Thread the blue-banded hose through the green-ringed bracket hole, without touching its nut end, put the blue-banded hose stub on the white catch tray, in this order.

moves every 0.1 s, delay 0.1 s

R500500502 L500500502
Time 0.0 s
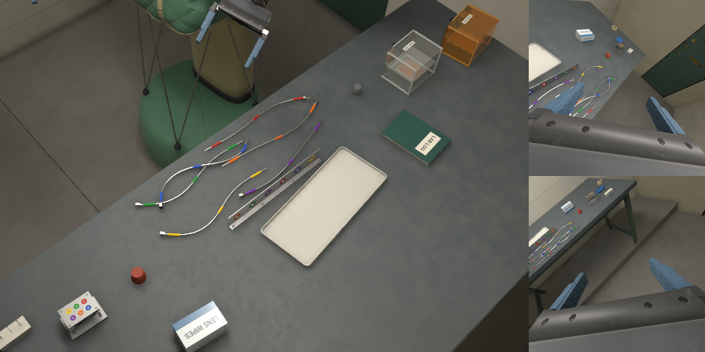C557 R343779559518557420402514488110e261830664 L480756498454550426411471536110e611767597

L500500500500499500500
R500501501 L501501497501497501500
L502502493502493502500
L503502489503489502500
L503503485504486503500
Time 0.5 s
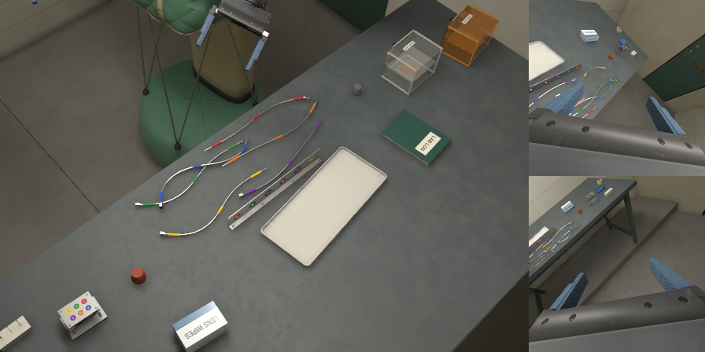C557 R343779559518558420402514488110e261830664 L481757494461551424409468526110e609763594

L504504483505484504500
L505505483506482504500
L505505485506482504500
L505506487505482504500e489484470
L505507488505482504495e489487469
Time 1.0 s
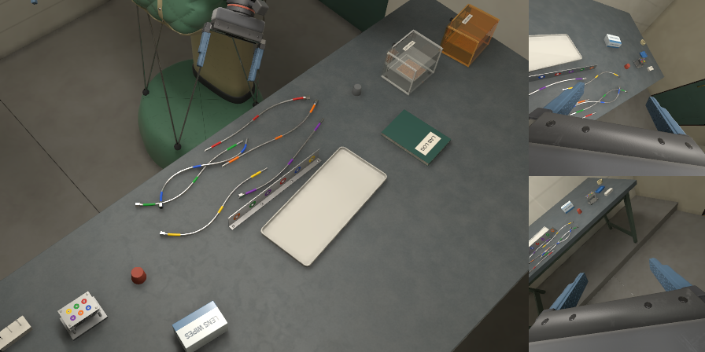C557 R343779559518558420402514488110e261830664 L483759485480557420408461495110e606754585

L504508490506482504500
L504508492506482503490
L504508493505482503500
L504510494505481504491
L503511495506482504500
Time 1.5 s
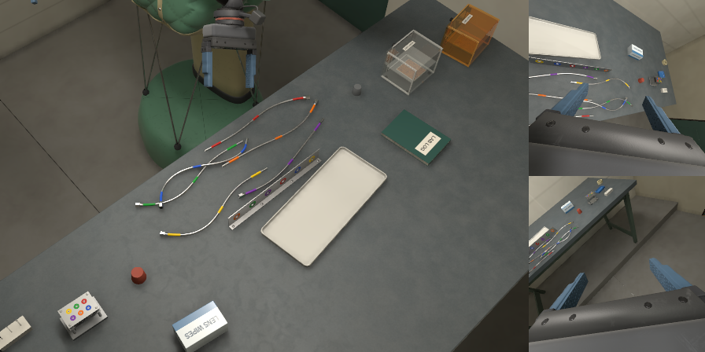C557 R343779559518558420402514488110e261830664 L485764480503565424419457461088e599747571

L503511496506482504492
L503512498506482504500e488497471
L504513500505482504491
L503513500505482504500
L503514500506482504492e487491478
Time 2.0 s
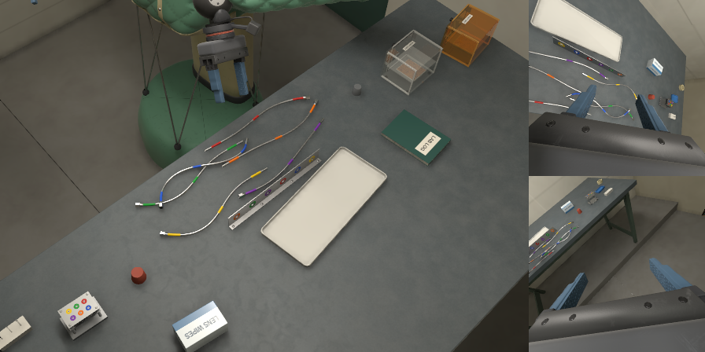C557 R343779559518558420402514488110e260830663 L487770477521574436441458432071e593744558

L503516501506482504500e486484484
L503516502506482504492e484471494
L502516503506482504500e483471495
L502517504506482504491e484477492
L503518504506482504500e486484490
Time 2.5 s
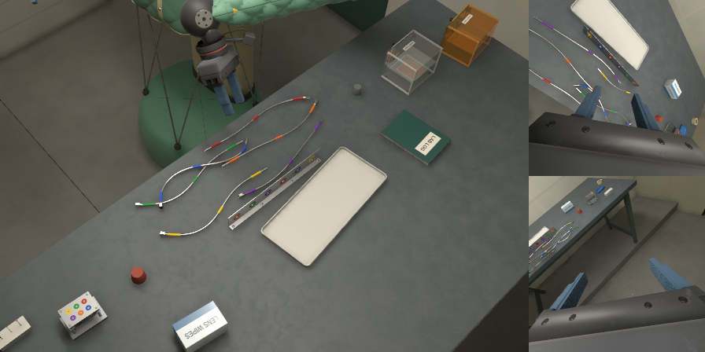C557 R343779559518558420402514488110e260830664 L488779477534582455471464412046e586733553

L503520504506482504493e488491487
L502520504505483504500e487487490
L502520504505482504495e483477494
L501521505506482504500e485484491
L501522505506482505500
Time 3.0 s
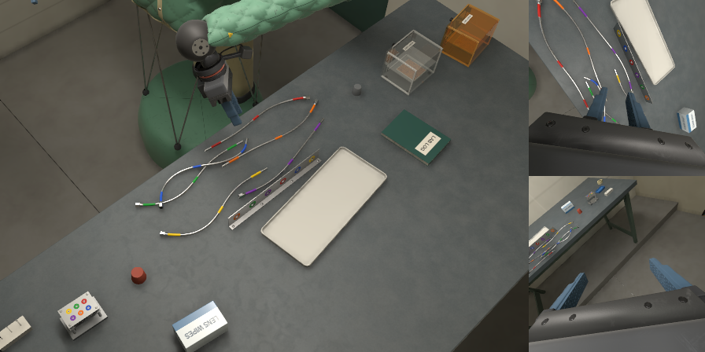C557 R343779559518558420402514488110e260830664 L490790479540589477505473404034e579724550

L502524504506482505500
L502524504506482504500
L501525505506482504500
L501526504506482504500
L501527503505482504500
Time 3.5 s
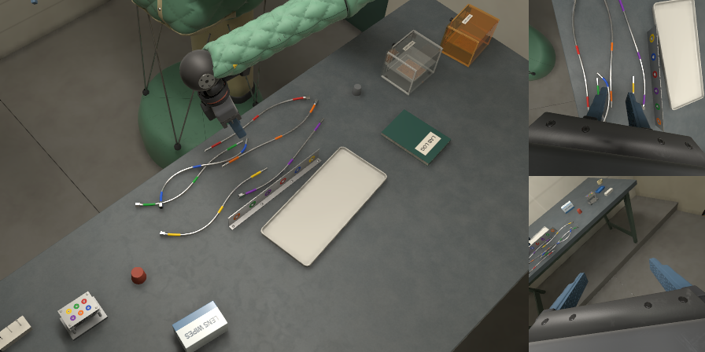C557 R343779559518558420402514488110e260830664 L490803480537593501539486409034e576726544

L501528503505482504500
L501527502505484504500
L501523502505486504500
L501518502504489503500
L500513502502492502500
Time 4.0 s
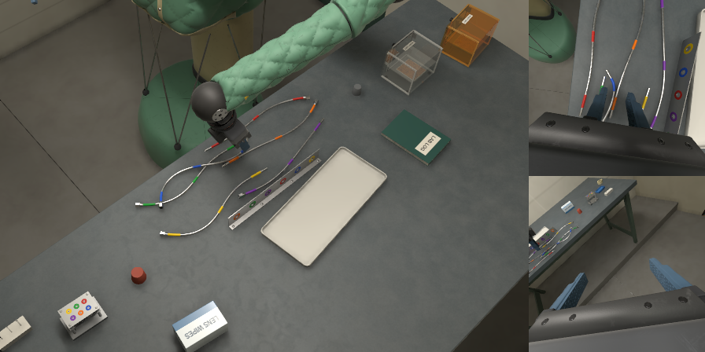C557 R343779559518558420402514488110e260830664 L491817481527594521565498424034e577733539

L500506502501496501500
L500502501
L500500501
hold
hold
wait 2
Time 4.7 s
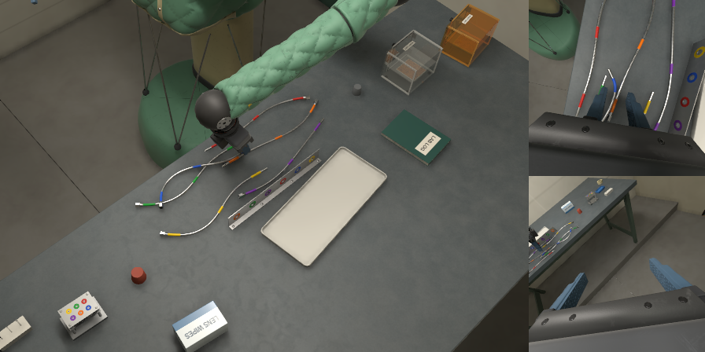C557 R343779559518558420402514488110e260830664 L491819481525594524569500427034e577734538

L500500503
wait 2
L500500501500500500488
L500502501
L500504502500499500479
L500507503
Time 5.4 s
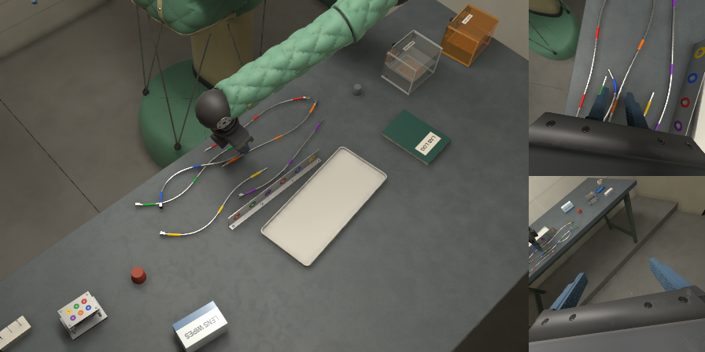C557 R343779559518558420402514488110e260830664 L491820481525594524569500427022e577734538

L499509503
L499510502499500500500
L499510502
L500508502
L500505501500499500533
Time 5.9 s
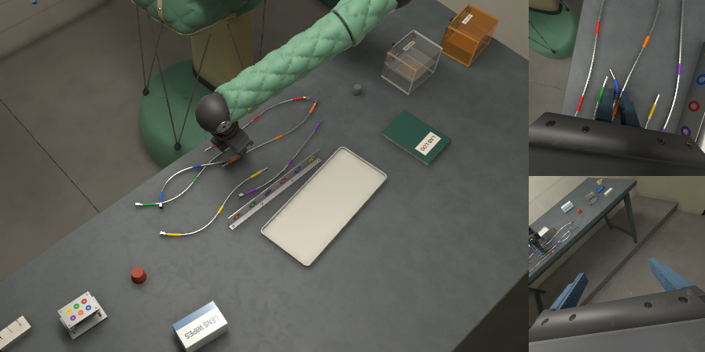C557 R343779559518558420402514488110e260830664 L491824482524594523569500428013e577736537

L500502501
hold
hold
hold
hold
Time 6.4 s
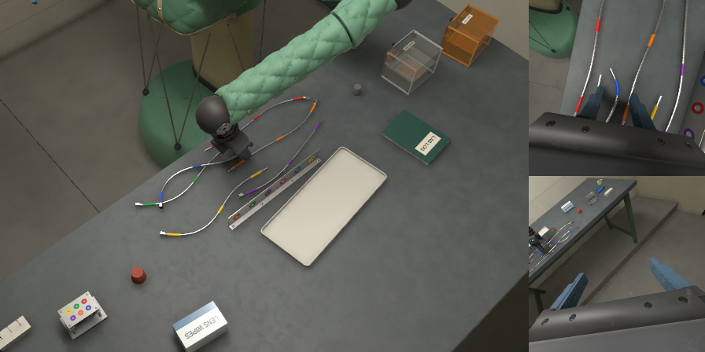C557 R343779559518558420402514488110e260830664 L491826482524594524570500429045e577736537

hold
L500499501
L500498502
L500497502
L500497501
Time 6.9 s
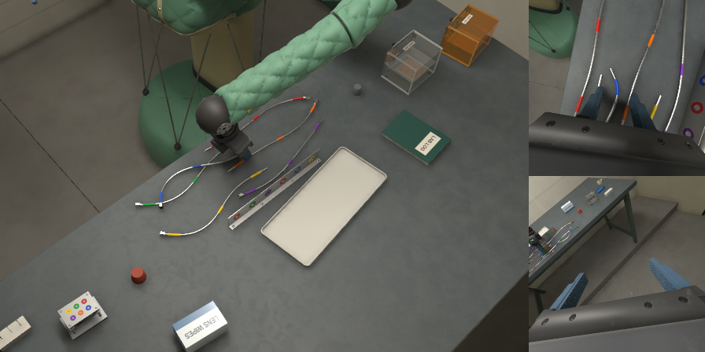C557 R343779559518558420402514488110e260830664 L491825482524594524570500429046e577736537

L500498501
hold
L500500502500500500467
hold
hold
hold
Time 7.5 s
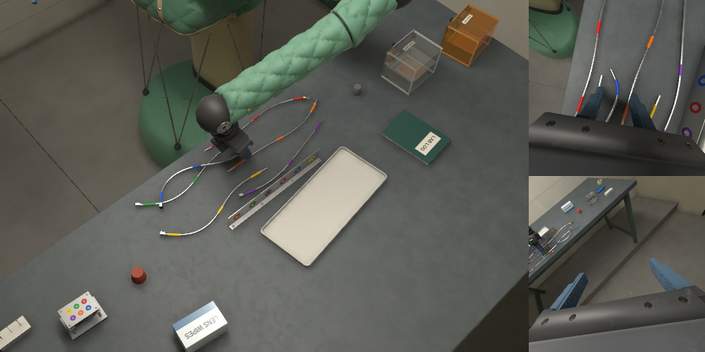C557 R343779559518558420402514488110e260830664 L491824482524594524570500429044e577736537

hold
hold
hold
L501502501
L501505501
L500506501
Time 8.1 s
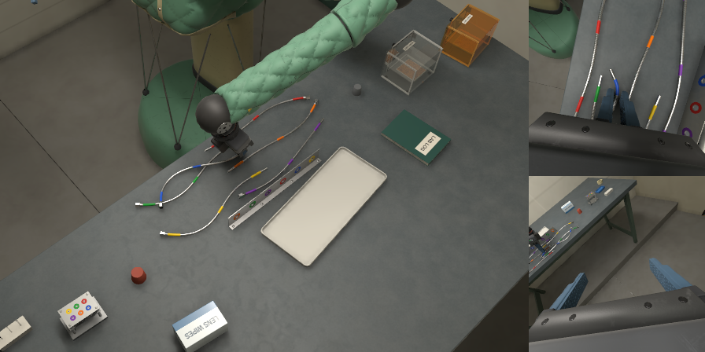C557 R343779559518558420402514488110e260830664 L491825482524594524570500429013e577736537

L499505501
L500503502
L500501502
hold
L500500501500500500487
hold
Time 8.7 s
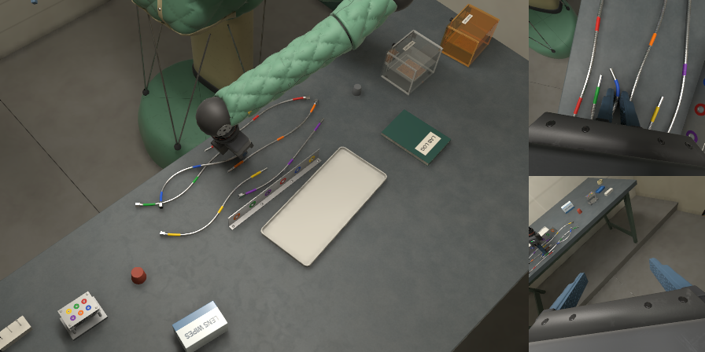C557 R343779559518558420402514488110e260830664 L491827482524594524570500429013e577737537

hold
hold
hold
hold
L500496501
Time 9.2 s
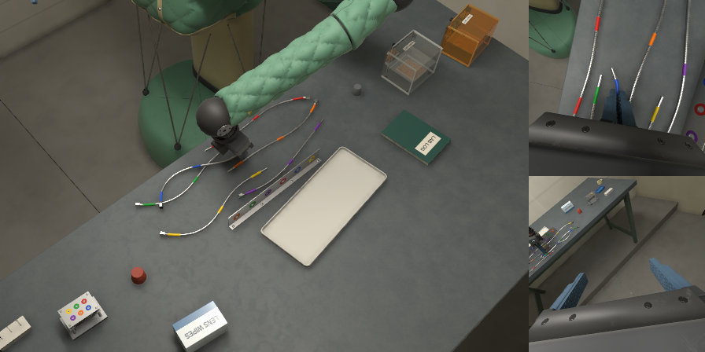C557 R343779559518558420402514488110e260830664 L491827482524594524570500429004e577737536

L500491501
L500481501e497492502
L499471501
L498461500500501499500
L496453499
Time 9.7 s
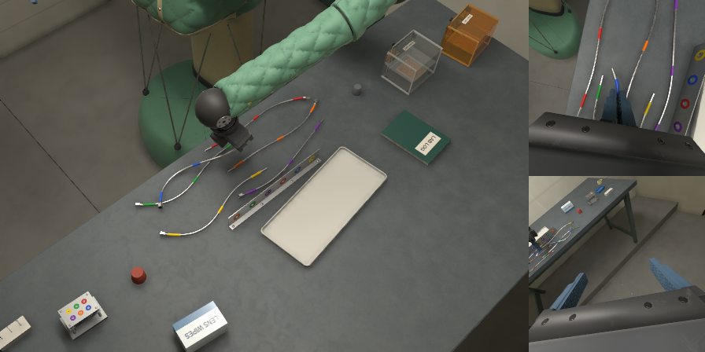C557 R343779559518558420402514488110e260830664 L490817482524594524570500429004e577733539

L495448497501501500500
L494446495501502500500e489481501
L492447494501502499500e476460504
L488448492500502499500e471457503
L484450489500503499500e466457501
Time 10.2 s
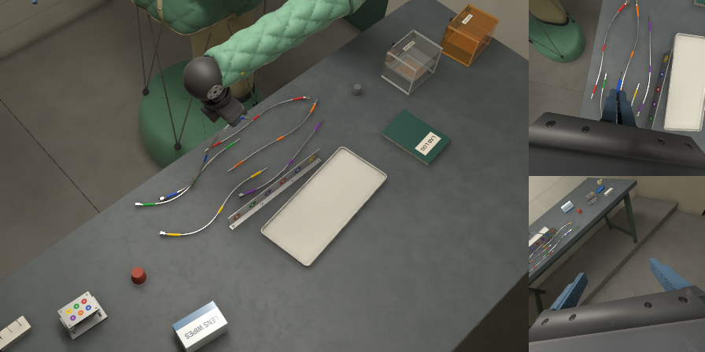C557 R343779559518558420402514488110e260830664 L487789479526593524568500426004e572721543

L483453484500503500500e461457499
L478459479500503500500e460466490
L474467474500504500500e461478480
L473479468500504499500e459486473
L471486462500504499500e455489469
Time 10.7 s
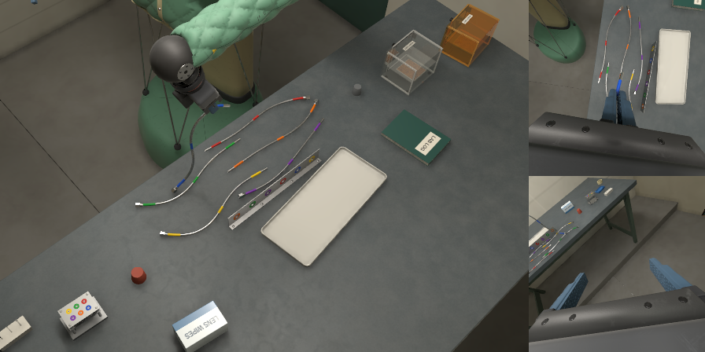C557 R343779559518558420402514488110e261830664 L475767467529593523563500422004e554703541

L471493458500504500500e453493466
L472498456500503500500e453497466
L474501456499503500500e453500467
L476502457499503500500e454502468
L485507467499503500500
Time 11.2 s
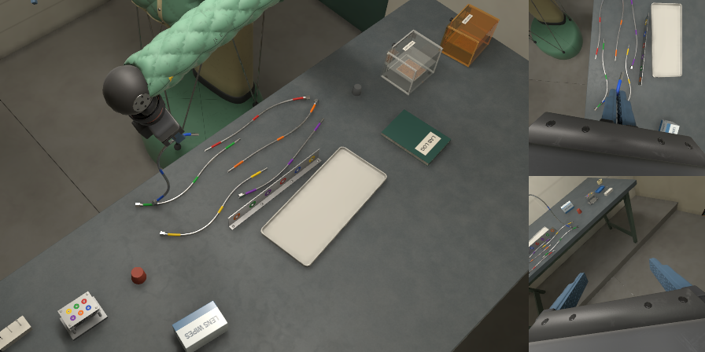C557 R343779559518558420402514488110e260830663 L458764444531592522558500418004e529699526

R500500502 L496514479499504500500
L512522494499507500500
L524528507500510499500
L532532516500512499500
L533533519500514499500e533515507
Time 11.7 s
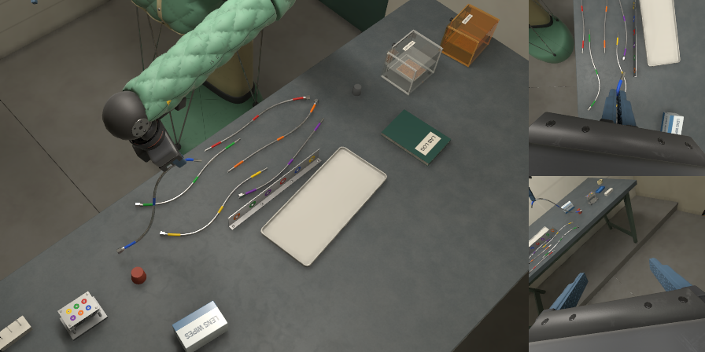C557 R343779559518558420402514488110e260830663 L462775438534592518547500412004e527704520

L533536520500517499500e534517508
L530537518501518499500e533520506
L526538516501518499500e530522504
L522540515500519499500e527522504
L518540514500519499500e524522503
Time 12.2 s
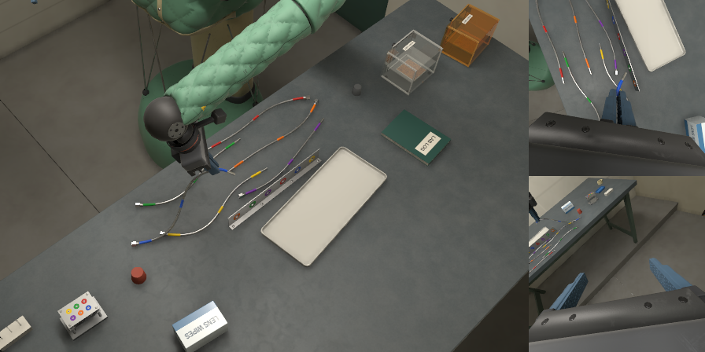C557 R343779559518558420402514487110e260830664 L480798447540592504512500401004e551717525

L515540512500519500500e520522501
L512539510500517500500
L510535507500514499500e517527496
L507529505500510499500e512526493
L505523502500506499500
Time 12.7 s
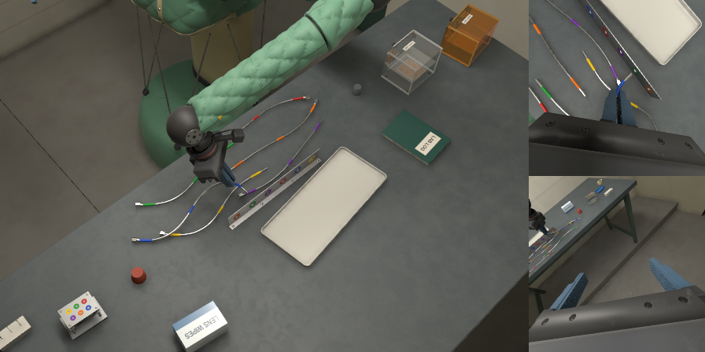C557 R343779559518558420402514488110e260830664 L486816451541591494484500401004e561728525

L503513501499503499500
L502508501
hold
hold
hold
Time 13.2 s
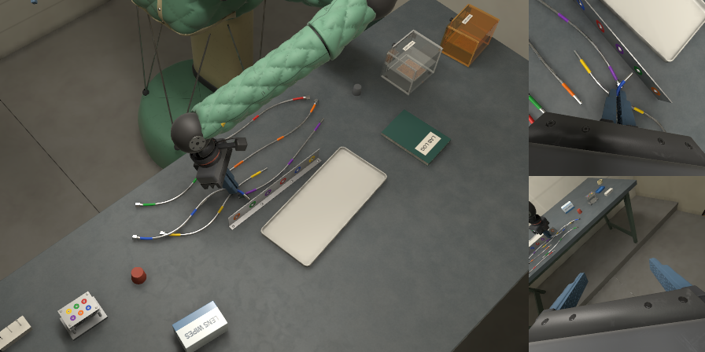C557 R343779559518558420402514488110e260830664 L488822450541591492480500402004e563732524

hold
hold
hold
L501500501500502500500
L502501499500504500500
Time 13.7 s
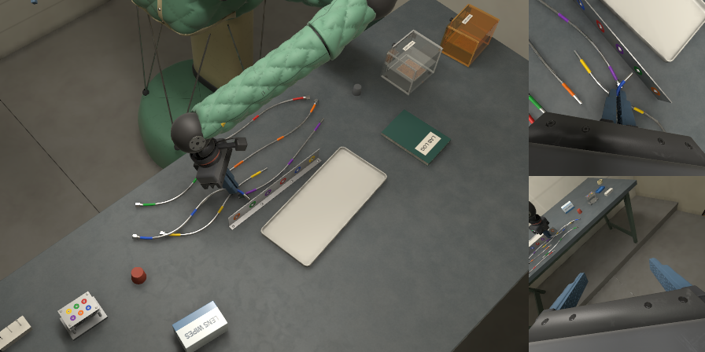C557 R343779559518558420402514488110e260830664 L488822450541591491480500402004e563732524

L503501498500504500500
L504500498500504500500
L504500498
L504500497499502500500
L505500497499503500500
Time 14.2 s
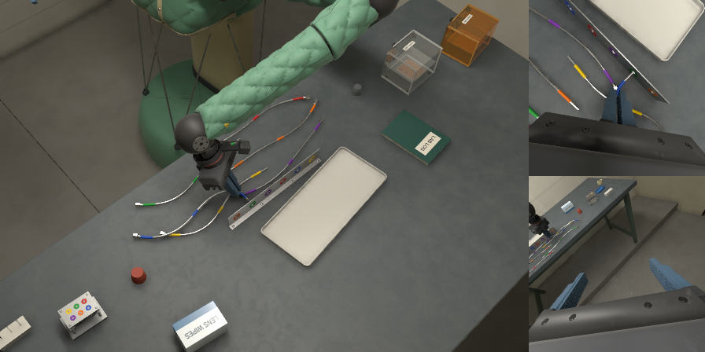C557 R343779559518558420402514488110e260830664 L489822448540591489474500403004e564733525

L505500499500504500500
L505500500500506500500
L505500499500506500500
L505499498500505500500
L504500498500504500500
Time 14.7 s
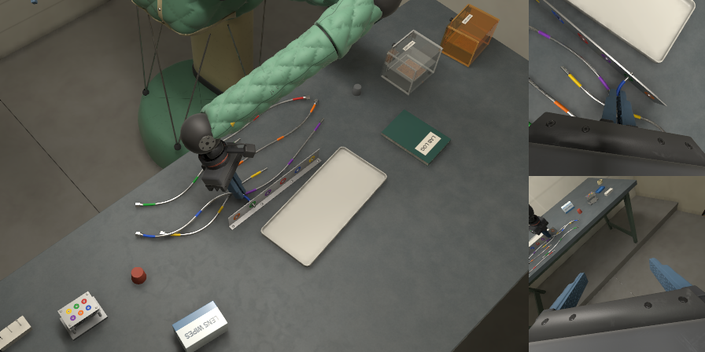C557 R343779559518558420402514488110e260830664 L492822447539591485465500406004e566733527

L504500498500504500500
L504500498
L504500497499501500500
L504500497499503499500
L504499498500505499500
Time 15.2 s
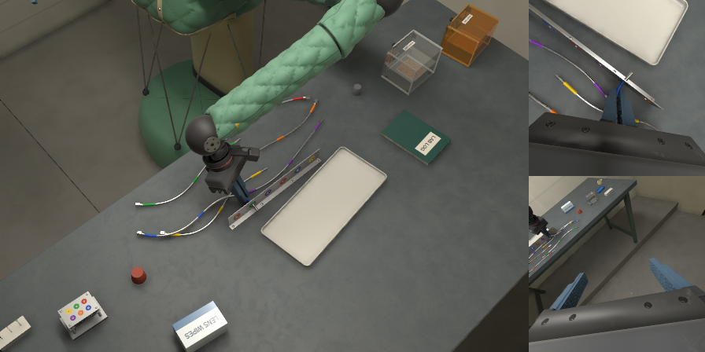C557 R343779559518558420402514488110e260830664 L494823444538591483460499408004e568734528

L503499499500506500500
L501500500500505500500
hold
L500500502
hold
hold
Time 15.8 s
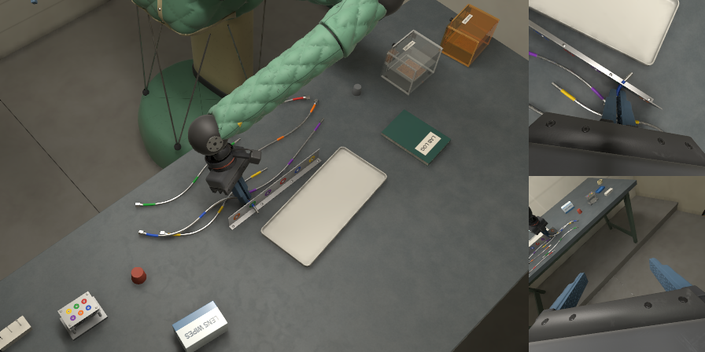C557 R343779559518558420402514488110e260830664 L495822444538591481454500411004e569734529

hold
L500500501500500500510
hold
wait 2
L500498502
L500495502
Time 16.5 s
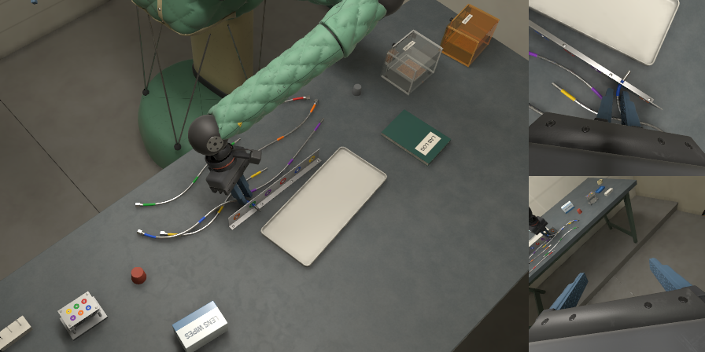C557 R343779559518558420402514488110e260830664 L495823444537591481454500411014e569734529

L500490502500501501507
L501484501
L503481500499503501515
L507484497499506502500
L512490495499510504508
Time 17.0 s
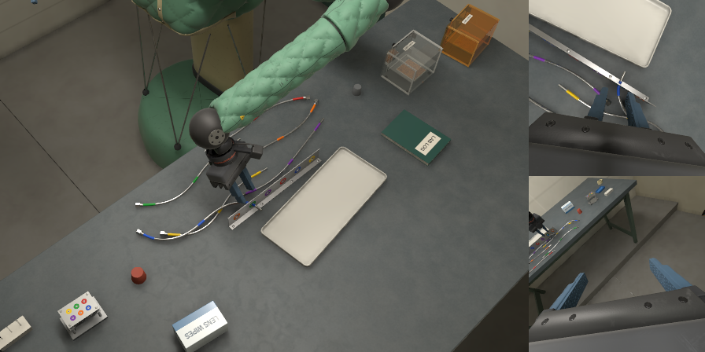C557 R343779559518558420402514488110e260830664 L495816443536591480452499412036e570732532

L515496492499512505500
L516501491499513505500
L513505493500511504500
L509507495500507503500
L505507497499503502500
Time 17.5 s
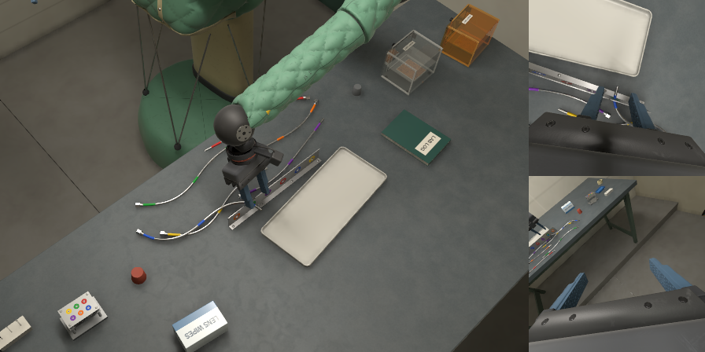C557 R343779559518558420402514488110e260830664 L503815438522594473434494425044e578735540

L502505500
L500502501500501500500
hold
hold
L500499502
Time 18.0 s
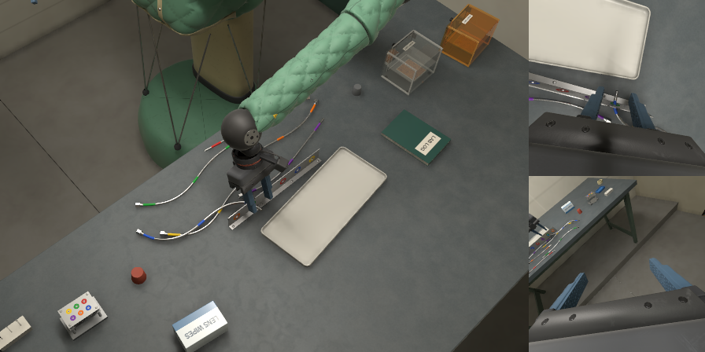C557 R343779559518558420402514488110e260830664 L504817438521594472432493427044e579735540

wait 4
L500501501500500500474
L500504500500499500500
L500507499
L500510498
L500511499499499500500
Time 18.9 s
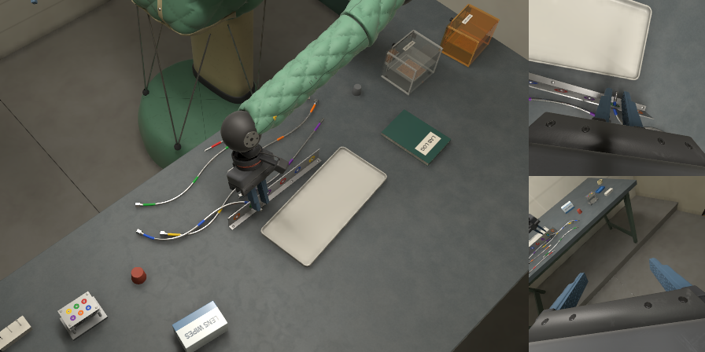C557 R343779559518558420402514488110e260830664 L504819437521594472433493426018e578736539

L500510500
L500507501
L500504502
L500502502
hold
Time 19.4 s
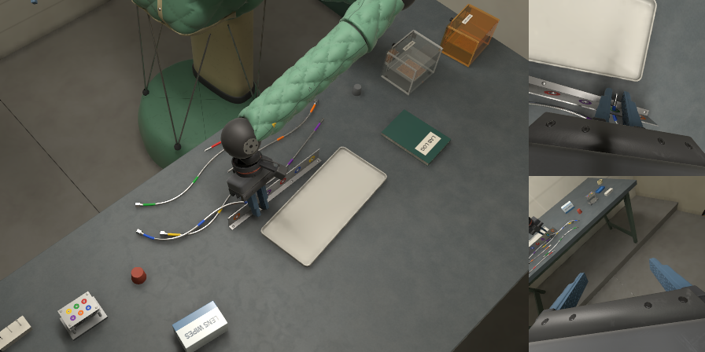C557 R343779559518558420402514488110e260830664 L504823436521594472434493425018e578738538

hold
L500499501500500500482
hold
hold
hold
hold
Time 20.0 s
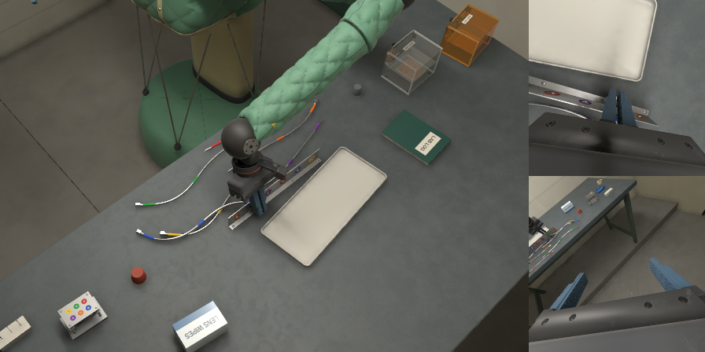C557 R343779559518558420402514488110e260830664 L504823436521594472434493425005e578738538

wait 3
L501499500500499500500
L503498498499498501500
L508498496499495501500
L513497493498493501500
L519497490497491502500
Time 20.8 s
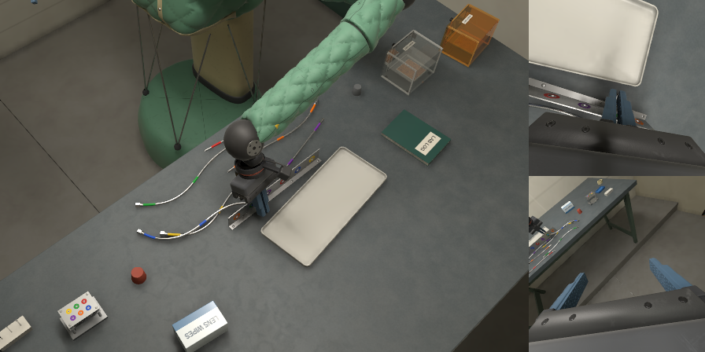C557 R343779559518558420402514488110e260830664 L506823435521594473438491422004e578738538

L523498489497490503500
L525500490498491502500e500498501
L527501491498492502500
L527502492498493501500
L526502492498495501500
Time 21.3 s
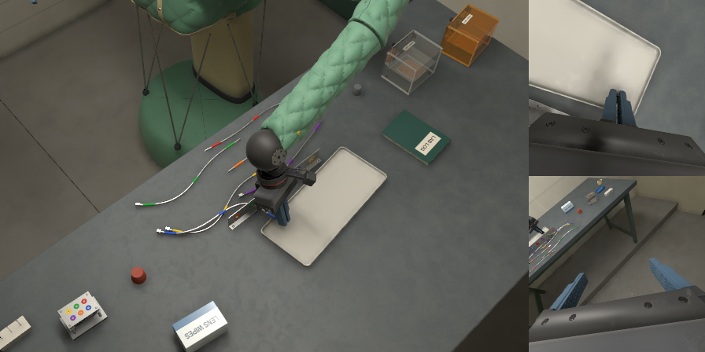C557 R343779559518558420402514488110e260830664 L519823428521594472452485414004e580736540

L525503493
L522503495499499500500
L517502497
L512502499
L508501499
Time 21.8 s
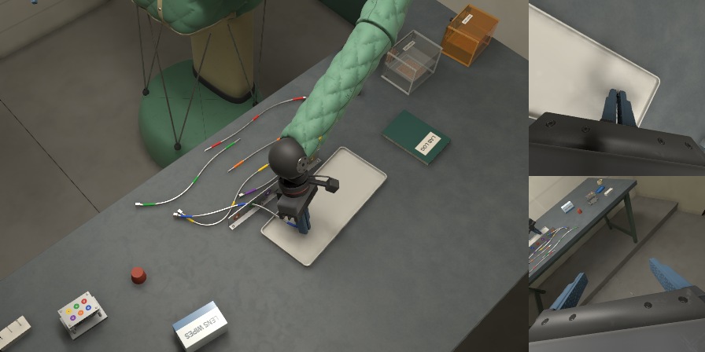C557 R343779559518558420402514488110e260830664 L530824424522593472455484412004e581736543

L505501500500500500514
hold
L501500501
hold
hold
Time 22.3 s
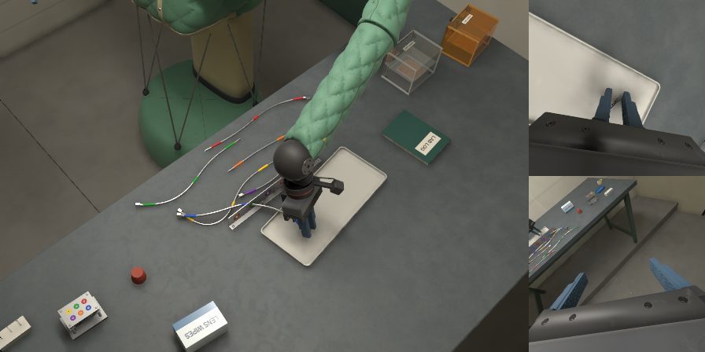C557 R343779559518558420402514488110e260830664 L532825423522593472455484412018e581736543

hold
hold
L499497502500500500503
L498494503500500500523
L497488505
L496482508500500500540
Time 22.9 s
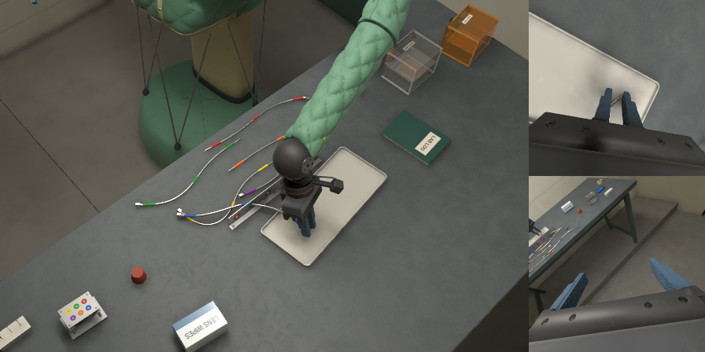C557 R343779559518558420402514488110e260830664 L532824424522593472455484412018e581736544

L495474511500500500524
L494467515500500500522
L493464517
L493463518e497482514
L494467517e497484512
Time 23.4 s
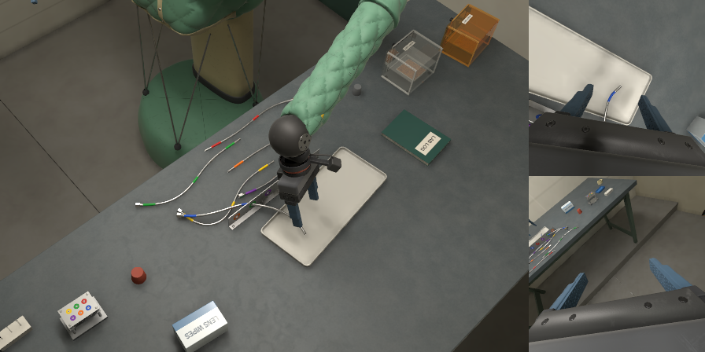C557 R343779559518558420402514488110e260830664 L529809430522593472455484412080e582729550

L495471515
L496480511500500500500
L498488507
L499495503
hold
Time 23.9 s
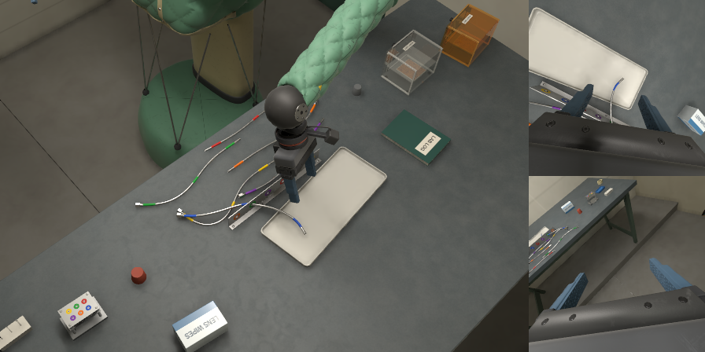C557 R343779559518558420402514488110e260830664 L527796436522593472455484412080e582723557

L500500502
hold
L499499502
L495500501500498500500
L489501501500495499495
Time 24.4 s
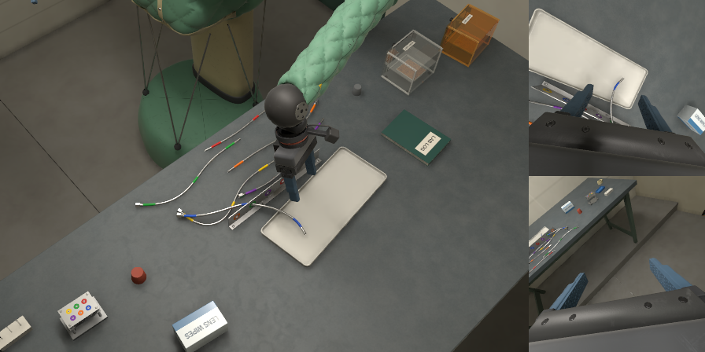C557 R343779559518558420402514488110e260830664 L527795436522593472455484412080e582723556

L480502501499492499500
L472502501499488499476
L464504501500485499500
L460505501500483499480e473494465
L458508501499482498500
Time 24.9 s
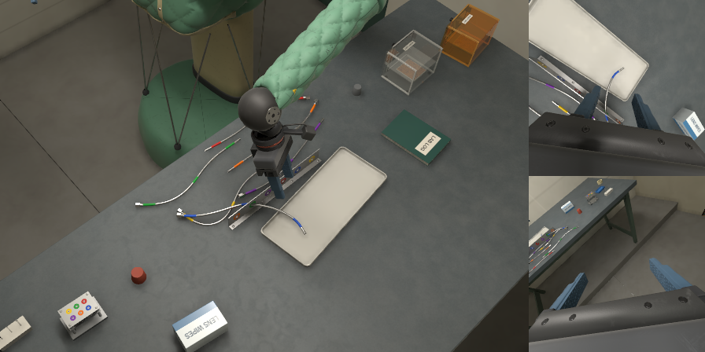C557 R343779559518558420402514488110e260830664 L515797437528593476471484405056e575721548

L458510501499481498485
L460514501499481499500
L465517501500482499500e466495466
L469520501500482499500e465495468
L472522501499481499500e466497469
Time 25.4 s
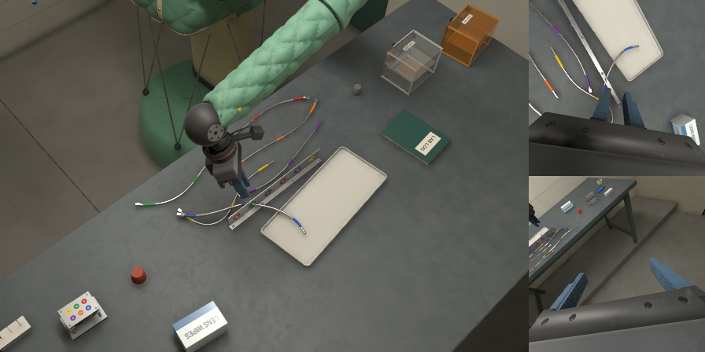C557 R343779559518558420402514488110e260830664 L491804437539591488509484402022e554717527

L479524501499484499500e472501474
L485526501499487500500e476504477
L491527501500491500500
L496524500500494500500
L499519500
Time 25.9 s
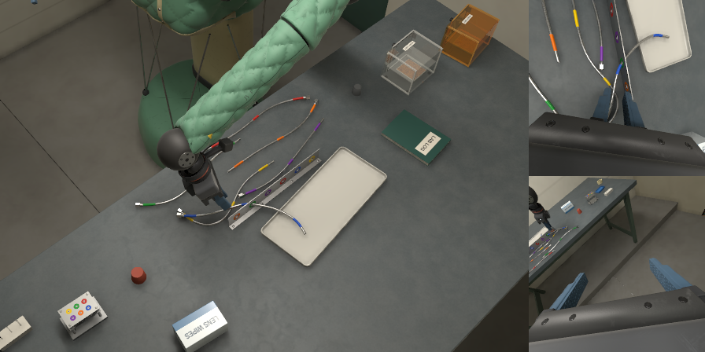C557 R343779559518558420402514488110e260830664 L483817437542591497531483407022e545718519

L501514501
L501508501
L500504501
L499501501
hold
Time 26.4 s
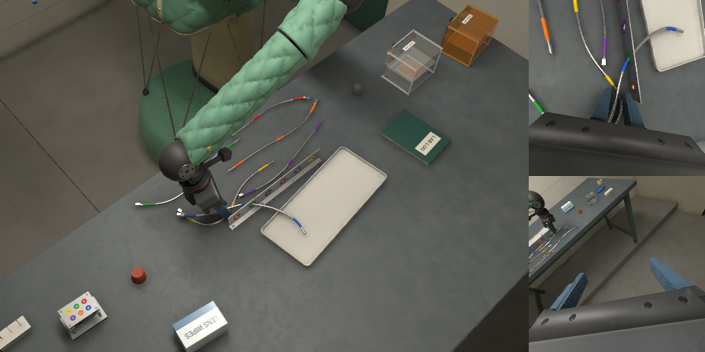C557 R343779559518558420402514488110e260830664 L483824437542591498534483407022e544721516

L500500502500500500478
hold
hold
hold
hold
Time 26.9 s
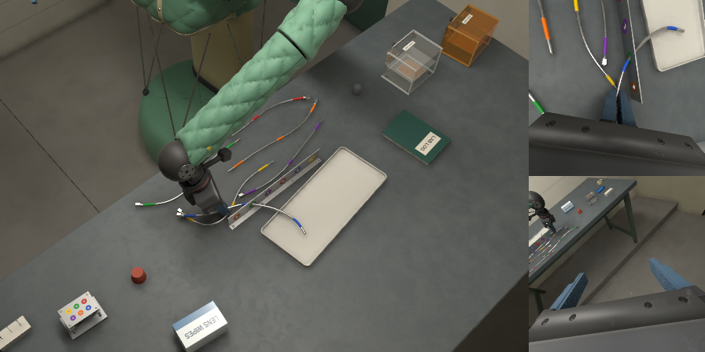C557 R343779559518558420402514488110e260830664 L482824437542591498534483407005e544721516

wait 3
L500499501499500502500
L500498501498500504500
L501497501496500508500
L501496502495500511500
L501496502495501513500
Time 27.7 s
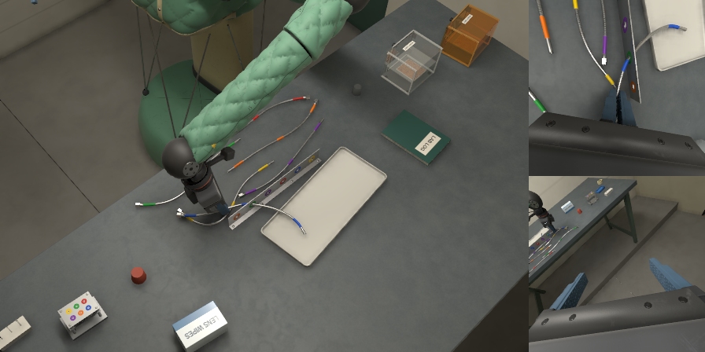C557 R343779559518558420402514487110e260830664 L483823437536593496535482408005e549723518

L500495502495502513500e528518513
L500494502495503514500e529520515
L501494502495504514500e529521516
L501495502495505513500
L500495502496507512500
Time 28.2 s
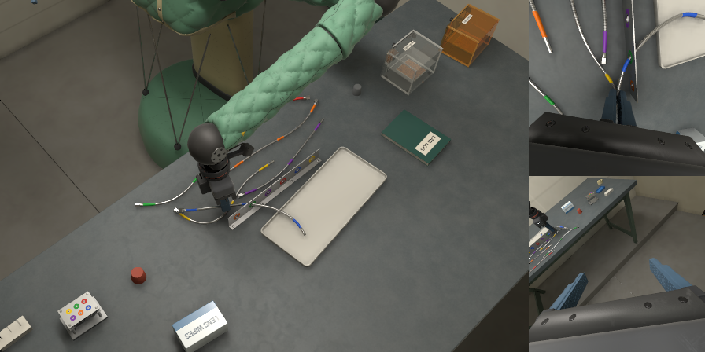C557 R343779559518558420402514487110e260830664 L483820437511599487535484408005e567733527

L500496503497509511500
L500496504497510510500
L500496504498511509500
L500496504499511507500
L500497503499508505500
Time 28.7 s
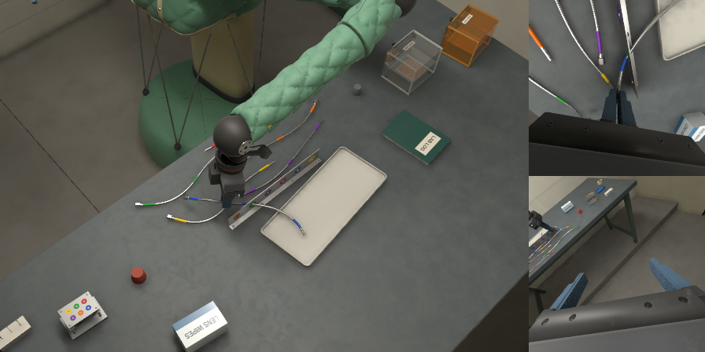C557 R343779559518558420402514487110e260830664 L483818438488598482522485404005e578741535

L500498502499505504500
hold
hold
hold
hold
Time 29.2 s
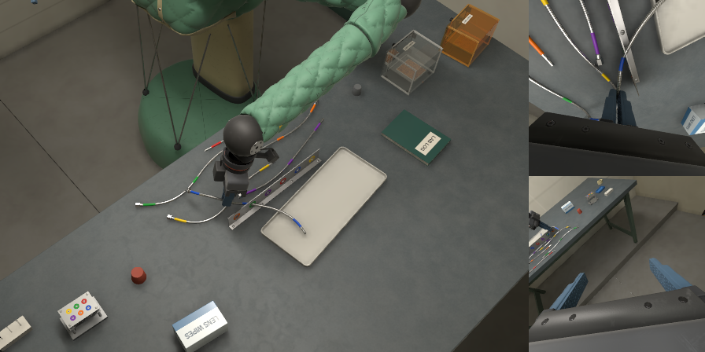C557 R343779559518558420402514488110e260830664 L483817438480597483515486402005e581743537

hold
hold
hold
hold
hold
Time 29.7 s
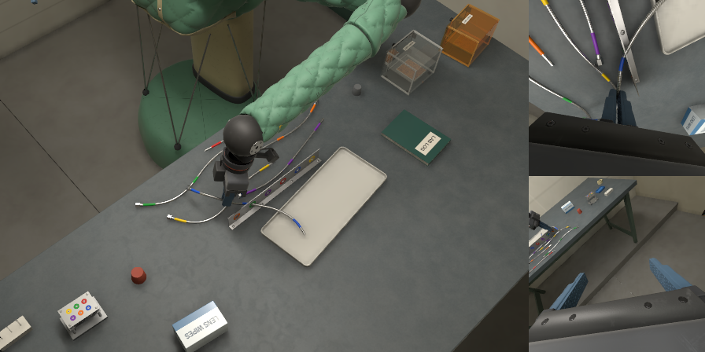C557 R343779559518558420402514488110e260830664 L483817438481597483515486402005e581743537

L500501502500500497500
L499502502500499494500
L499504501501498490500
L499505500502497486500
L498507500502497483500e476490475
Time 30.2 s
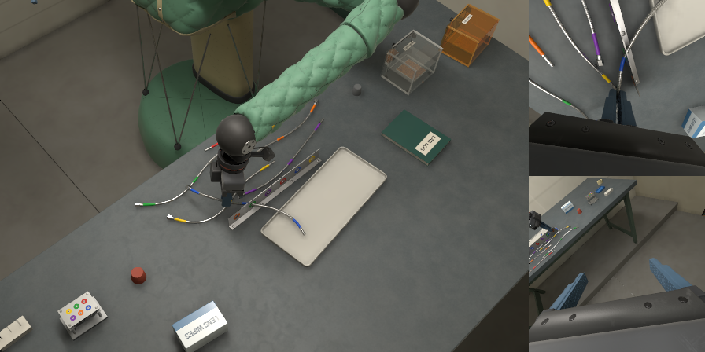C557 R343779559518558420402514488110e260830664 L483818438489598483515485402005e578742534

L499507501502497482500
L500506502502497482500
L500506502502497483500
L500506502502497483500
L499505502502498484500
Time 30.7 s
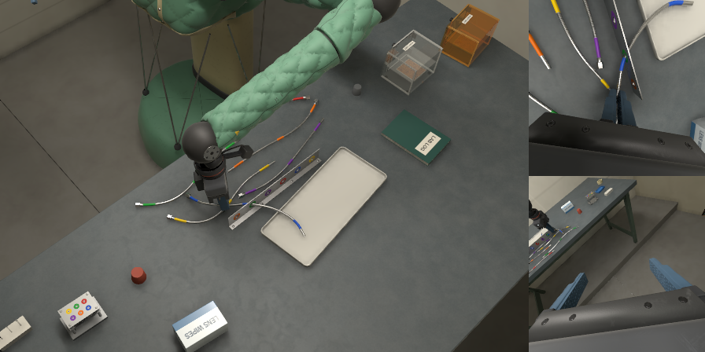C557 R343779559518558420402514488110e260830664 L482822438522597487515483403005e564734524

L499504501502499488500
L499503501501499492513
hold
hold
hold
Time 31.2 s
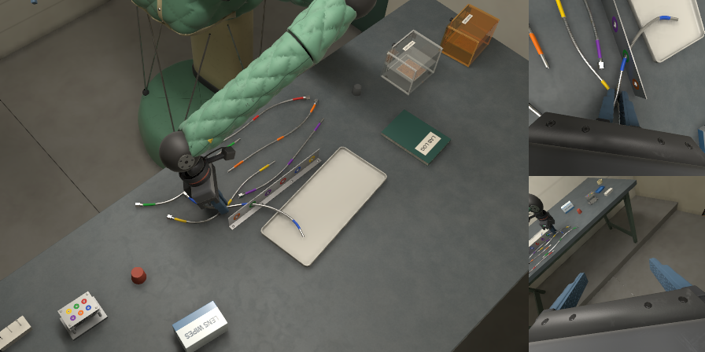C557 R343779559518558420402514488110e260830664 L482824438541591490514482403018e550726518

L500499502
L500496501
L500491501
L497485500501501500500
L493481498502503501500
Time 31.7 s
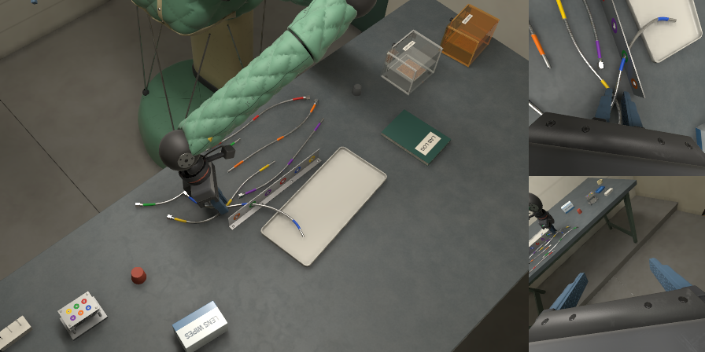C557 R343779559518558420402514488110e260830664 L482821438541591490514482403018e550724518

L485483494504506503500
L478488490506509504500
L473496487508510505500
L470501486508511506500
L475507489506510505500
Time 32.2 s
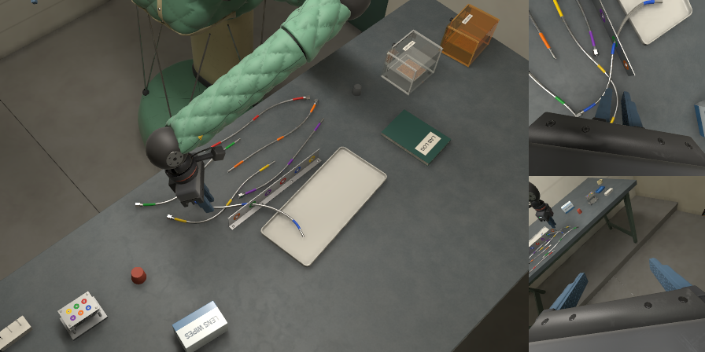C557 R343779559518558420402514488110e260830664 L472815434535594494503492400018e546725515

L482510492504508504500
L491510496502504502500
L496507499501502501500
L499504501
hold
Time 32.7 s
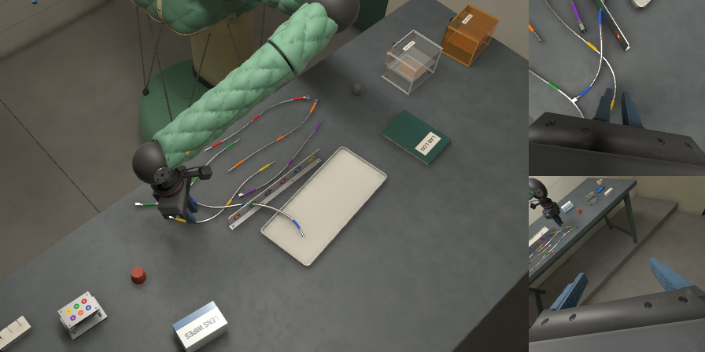C557 R343779559518558420402514488110e260830664 L464819430529596497491500400018e540728509

hold
hold
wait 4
L501502501
L501505501
L501509502
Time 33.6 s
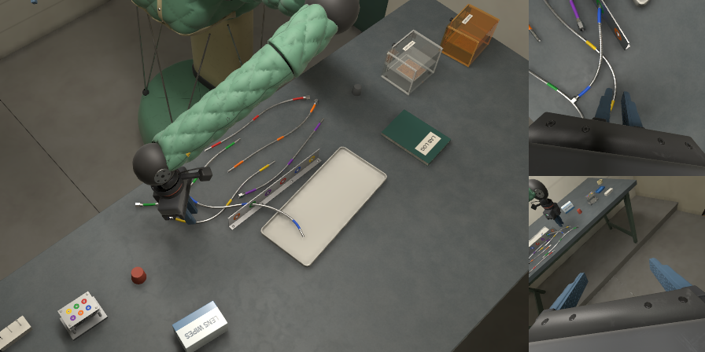C557 R343779559518558420402514488110e260830664 L464821430529596497491500400018e540729509

L500511502
L500511501e492500495
L500510501
L500507502
L500504502
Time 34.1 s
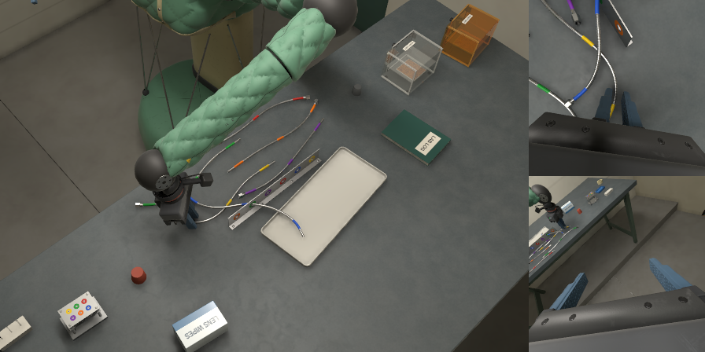C557 R343779559518558420402514488110e260830664 L464826430529596497491500400018e539730508

hold
hold
L500500501500500500482
hold
hold
L500499502
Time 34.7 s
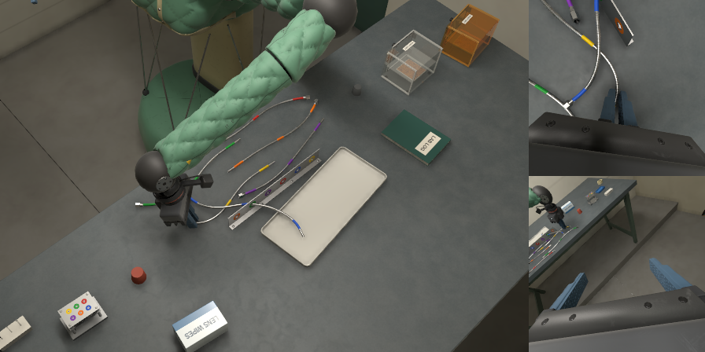C557 R343779559518558420402514488110e260830664 L464827430529596498491500400004e539730507

hold
hold
hold
L500499499500498500500
L499498496500495500500
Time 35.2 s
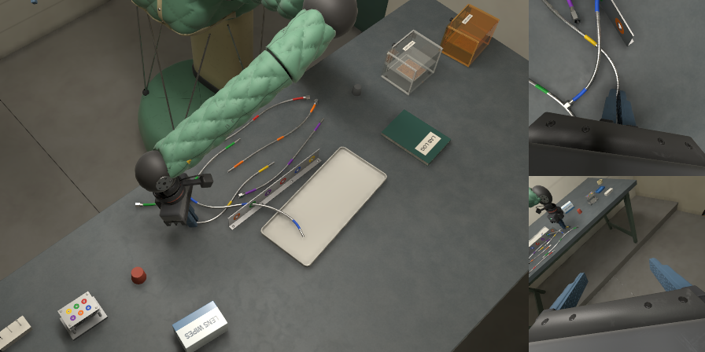C557 R343779559518558420402514488110e260830664 L464827430529596498491500400004e539730507

L497498492499491500500
L496499488499487500500
L495500487500487500500
L496500488500488500500
L498501492499492500500
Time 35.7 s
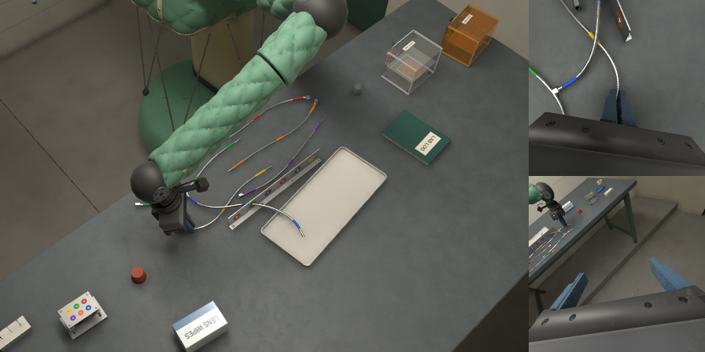C557 R343779559518558420402514488110e260830664 L462826424529596503509500400004e533729504

L499501497500496500511
L499499499
hold
hold
hold
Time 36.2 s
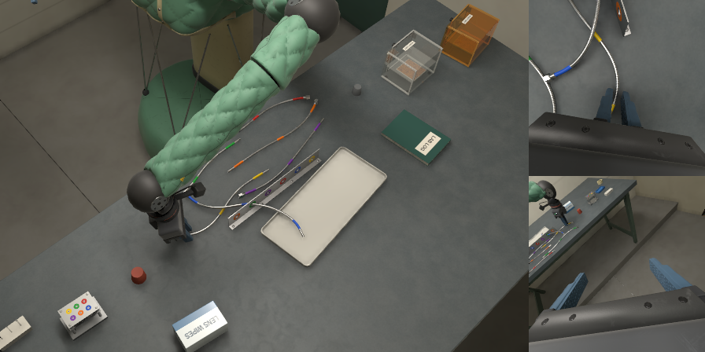C557 R343779559518558420402514488110e260830664 L461827422529596505517500401015e530729503

hold
L500497502499500500508
L500492502499500500533
L500483503499502500500
L500475504498504500540
L501467507496507499531
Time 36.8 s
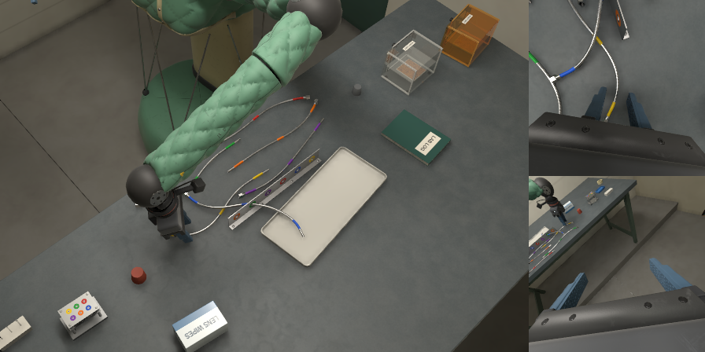C557 R343779559518558420402514488110e260830664 L461822422529596503515499401047e531728504

L501463510495509499525
L501459515494511499500e511483518
L501460518494512499500
L500462518494512498500
L501470517495509499500
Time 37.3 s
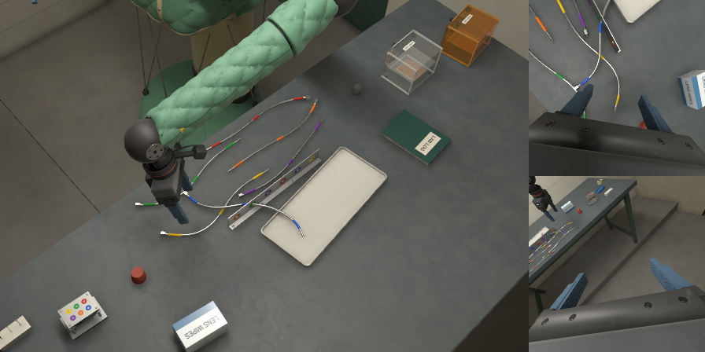C557 R343779559518558420402514488110e260830664 L462801429529595488496488401080e540721514

L501480513497506499500
L501487509498503499500
hold
L499498502500500500500
hold
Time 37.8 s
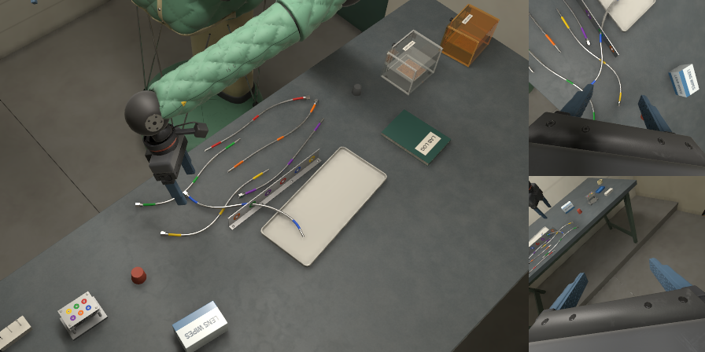C557 R343779559518558420402514488110e260830664 L462793433529594481488484402080e545718519

hold
hold
L500499502
hold
L499499502
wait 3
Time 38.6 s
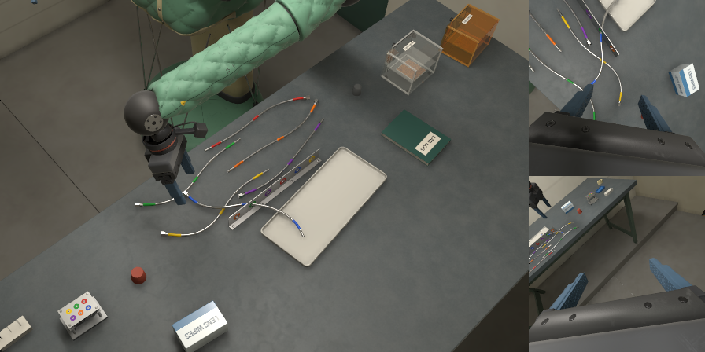C557 R343779559518558420402514488110e260830664 L462793433529594481488484402080e545718519

hold
hold
hold
hold
hold
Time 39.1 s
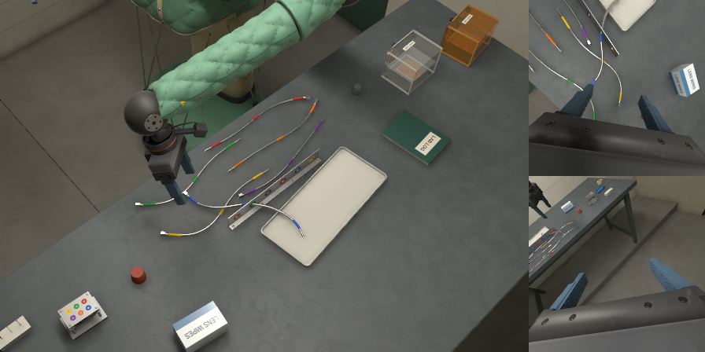C557 R343779559518558420402514488110e260830664 L462793433529594481488484402080e545718519

hold
hold
hold
hold
hold
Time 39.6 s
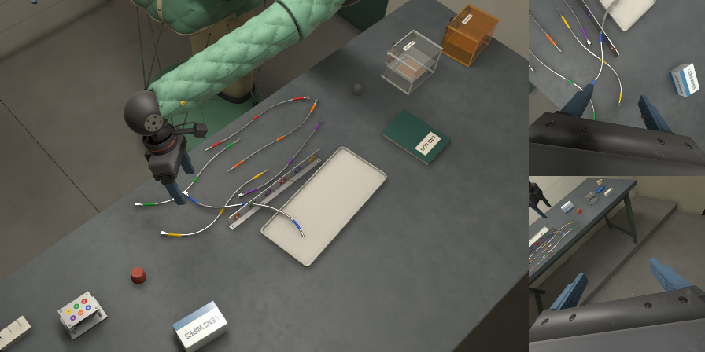C557 R343779559518558420402514488110e260830664 L462793433529594481488484402080e545718519

done
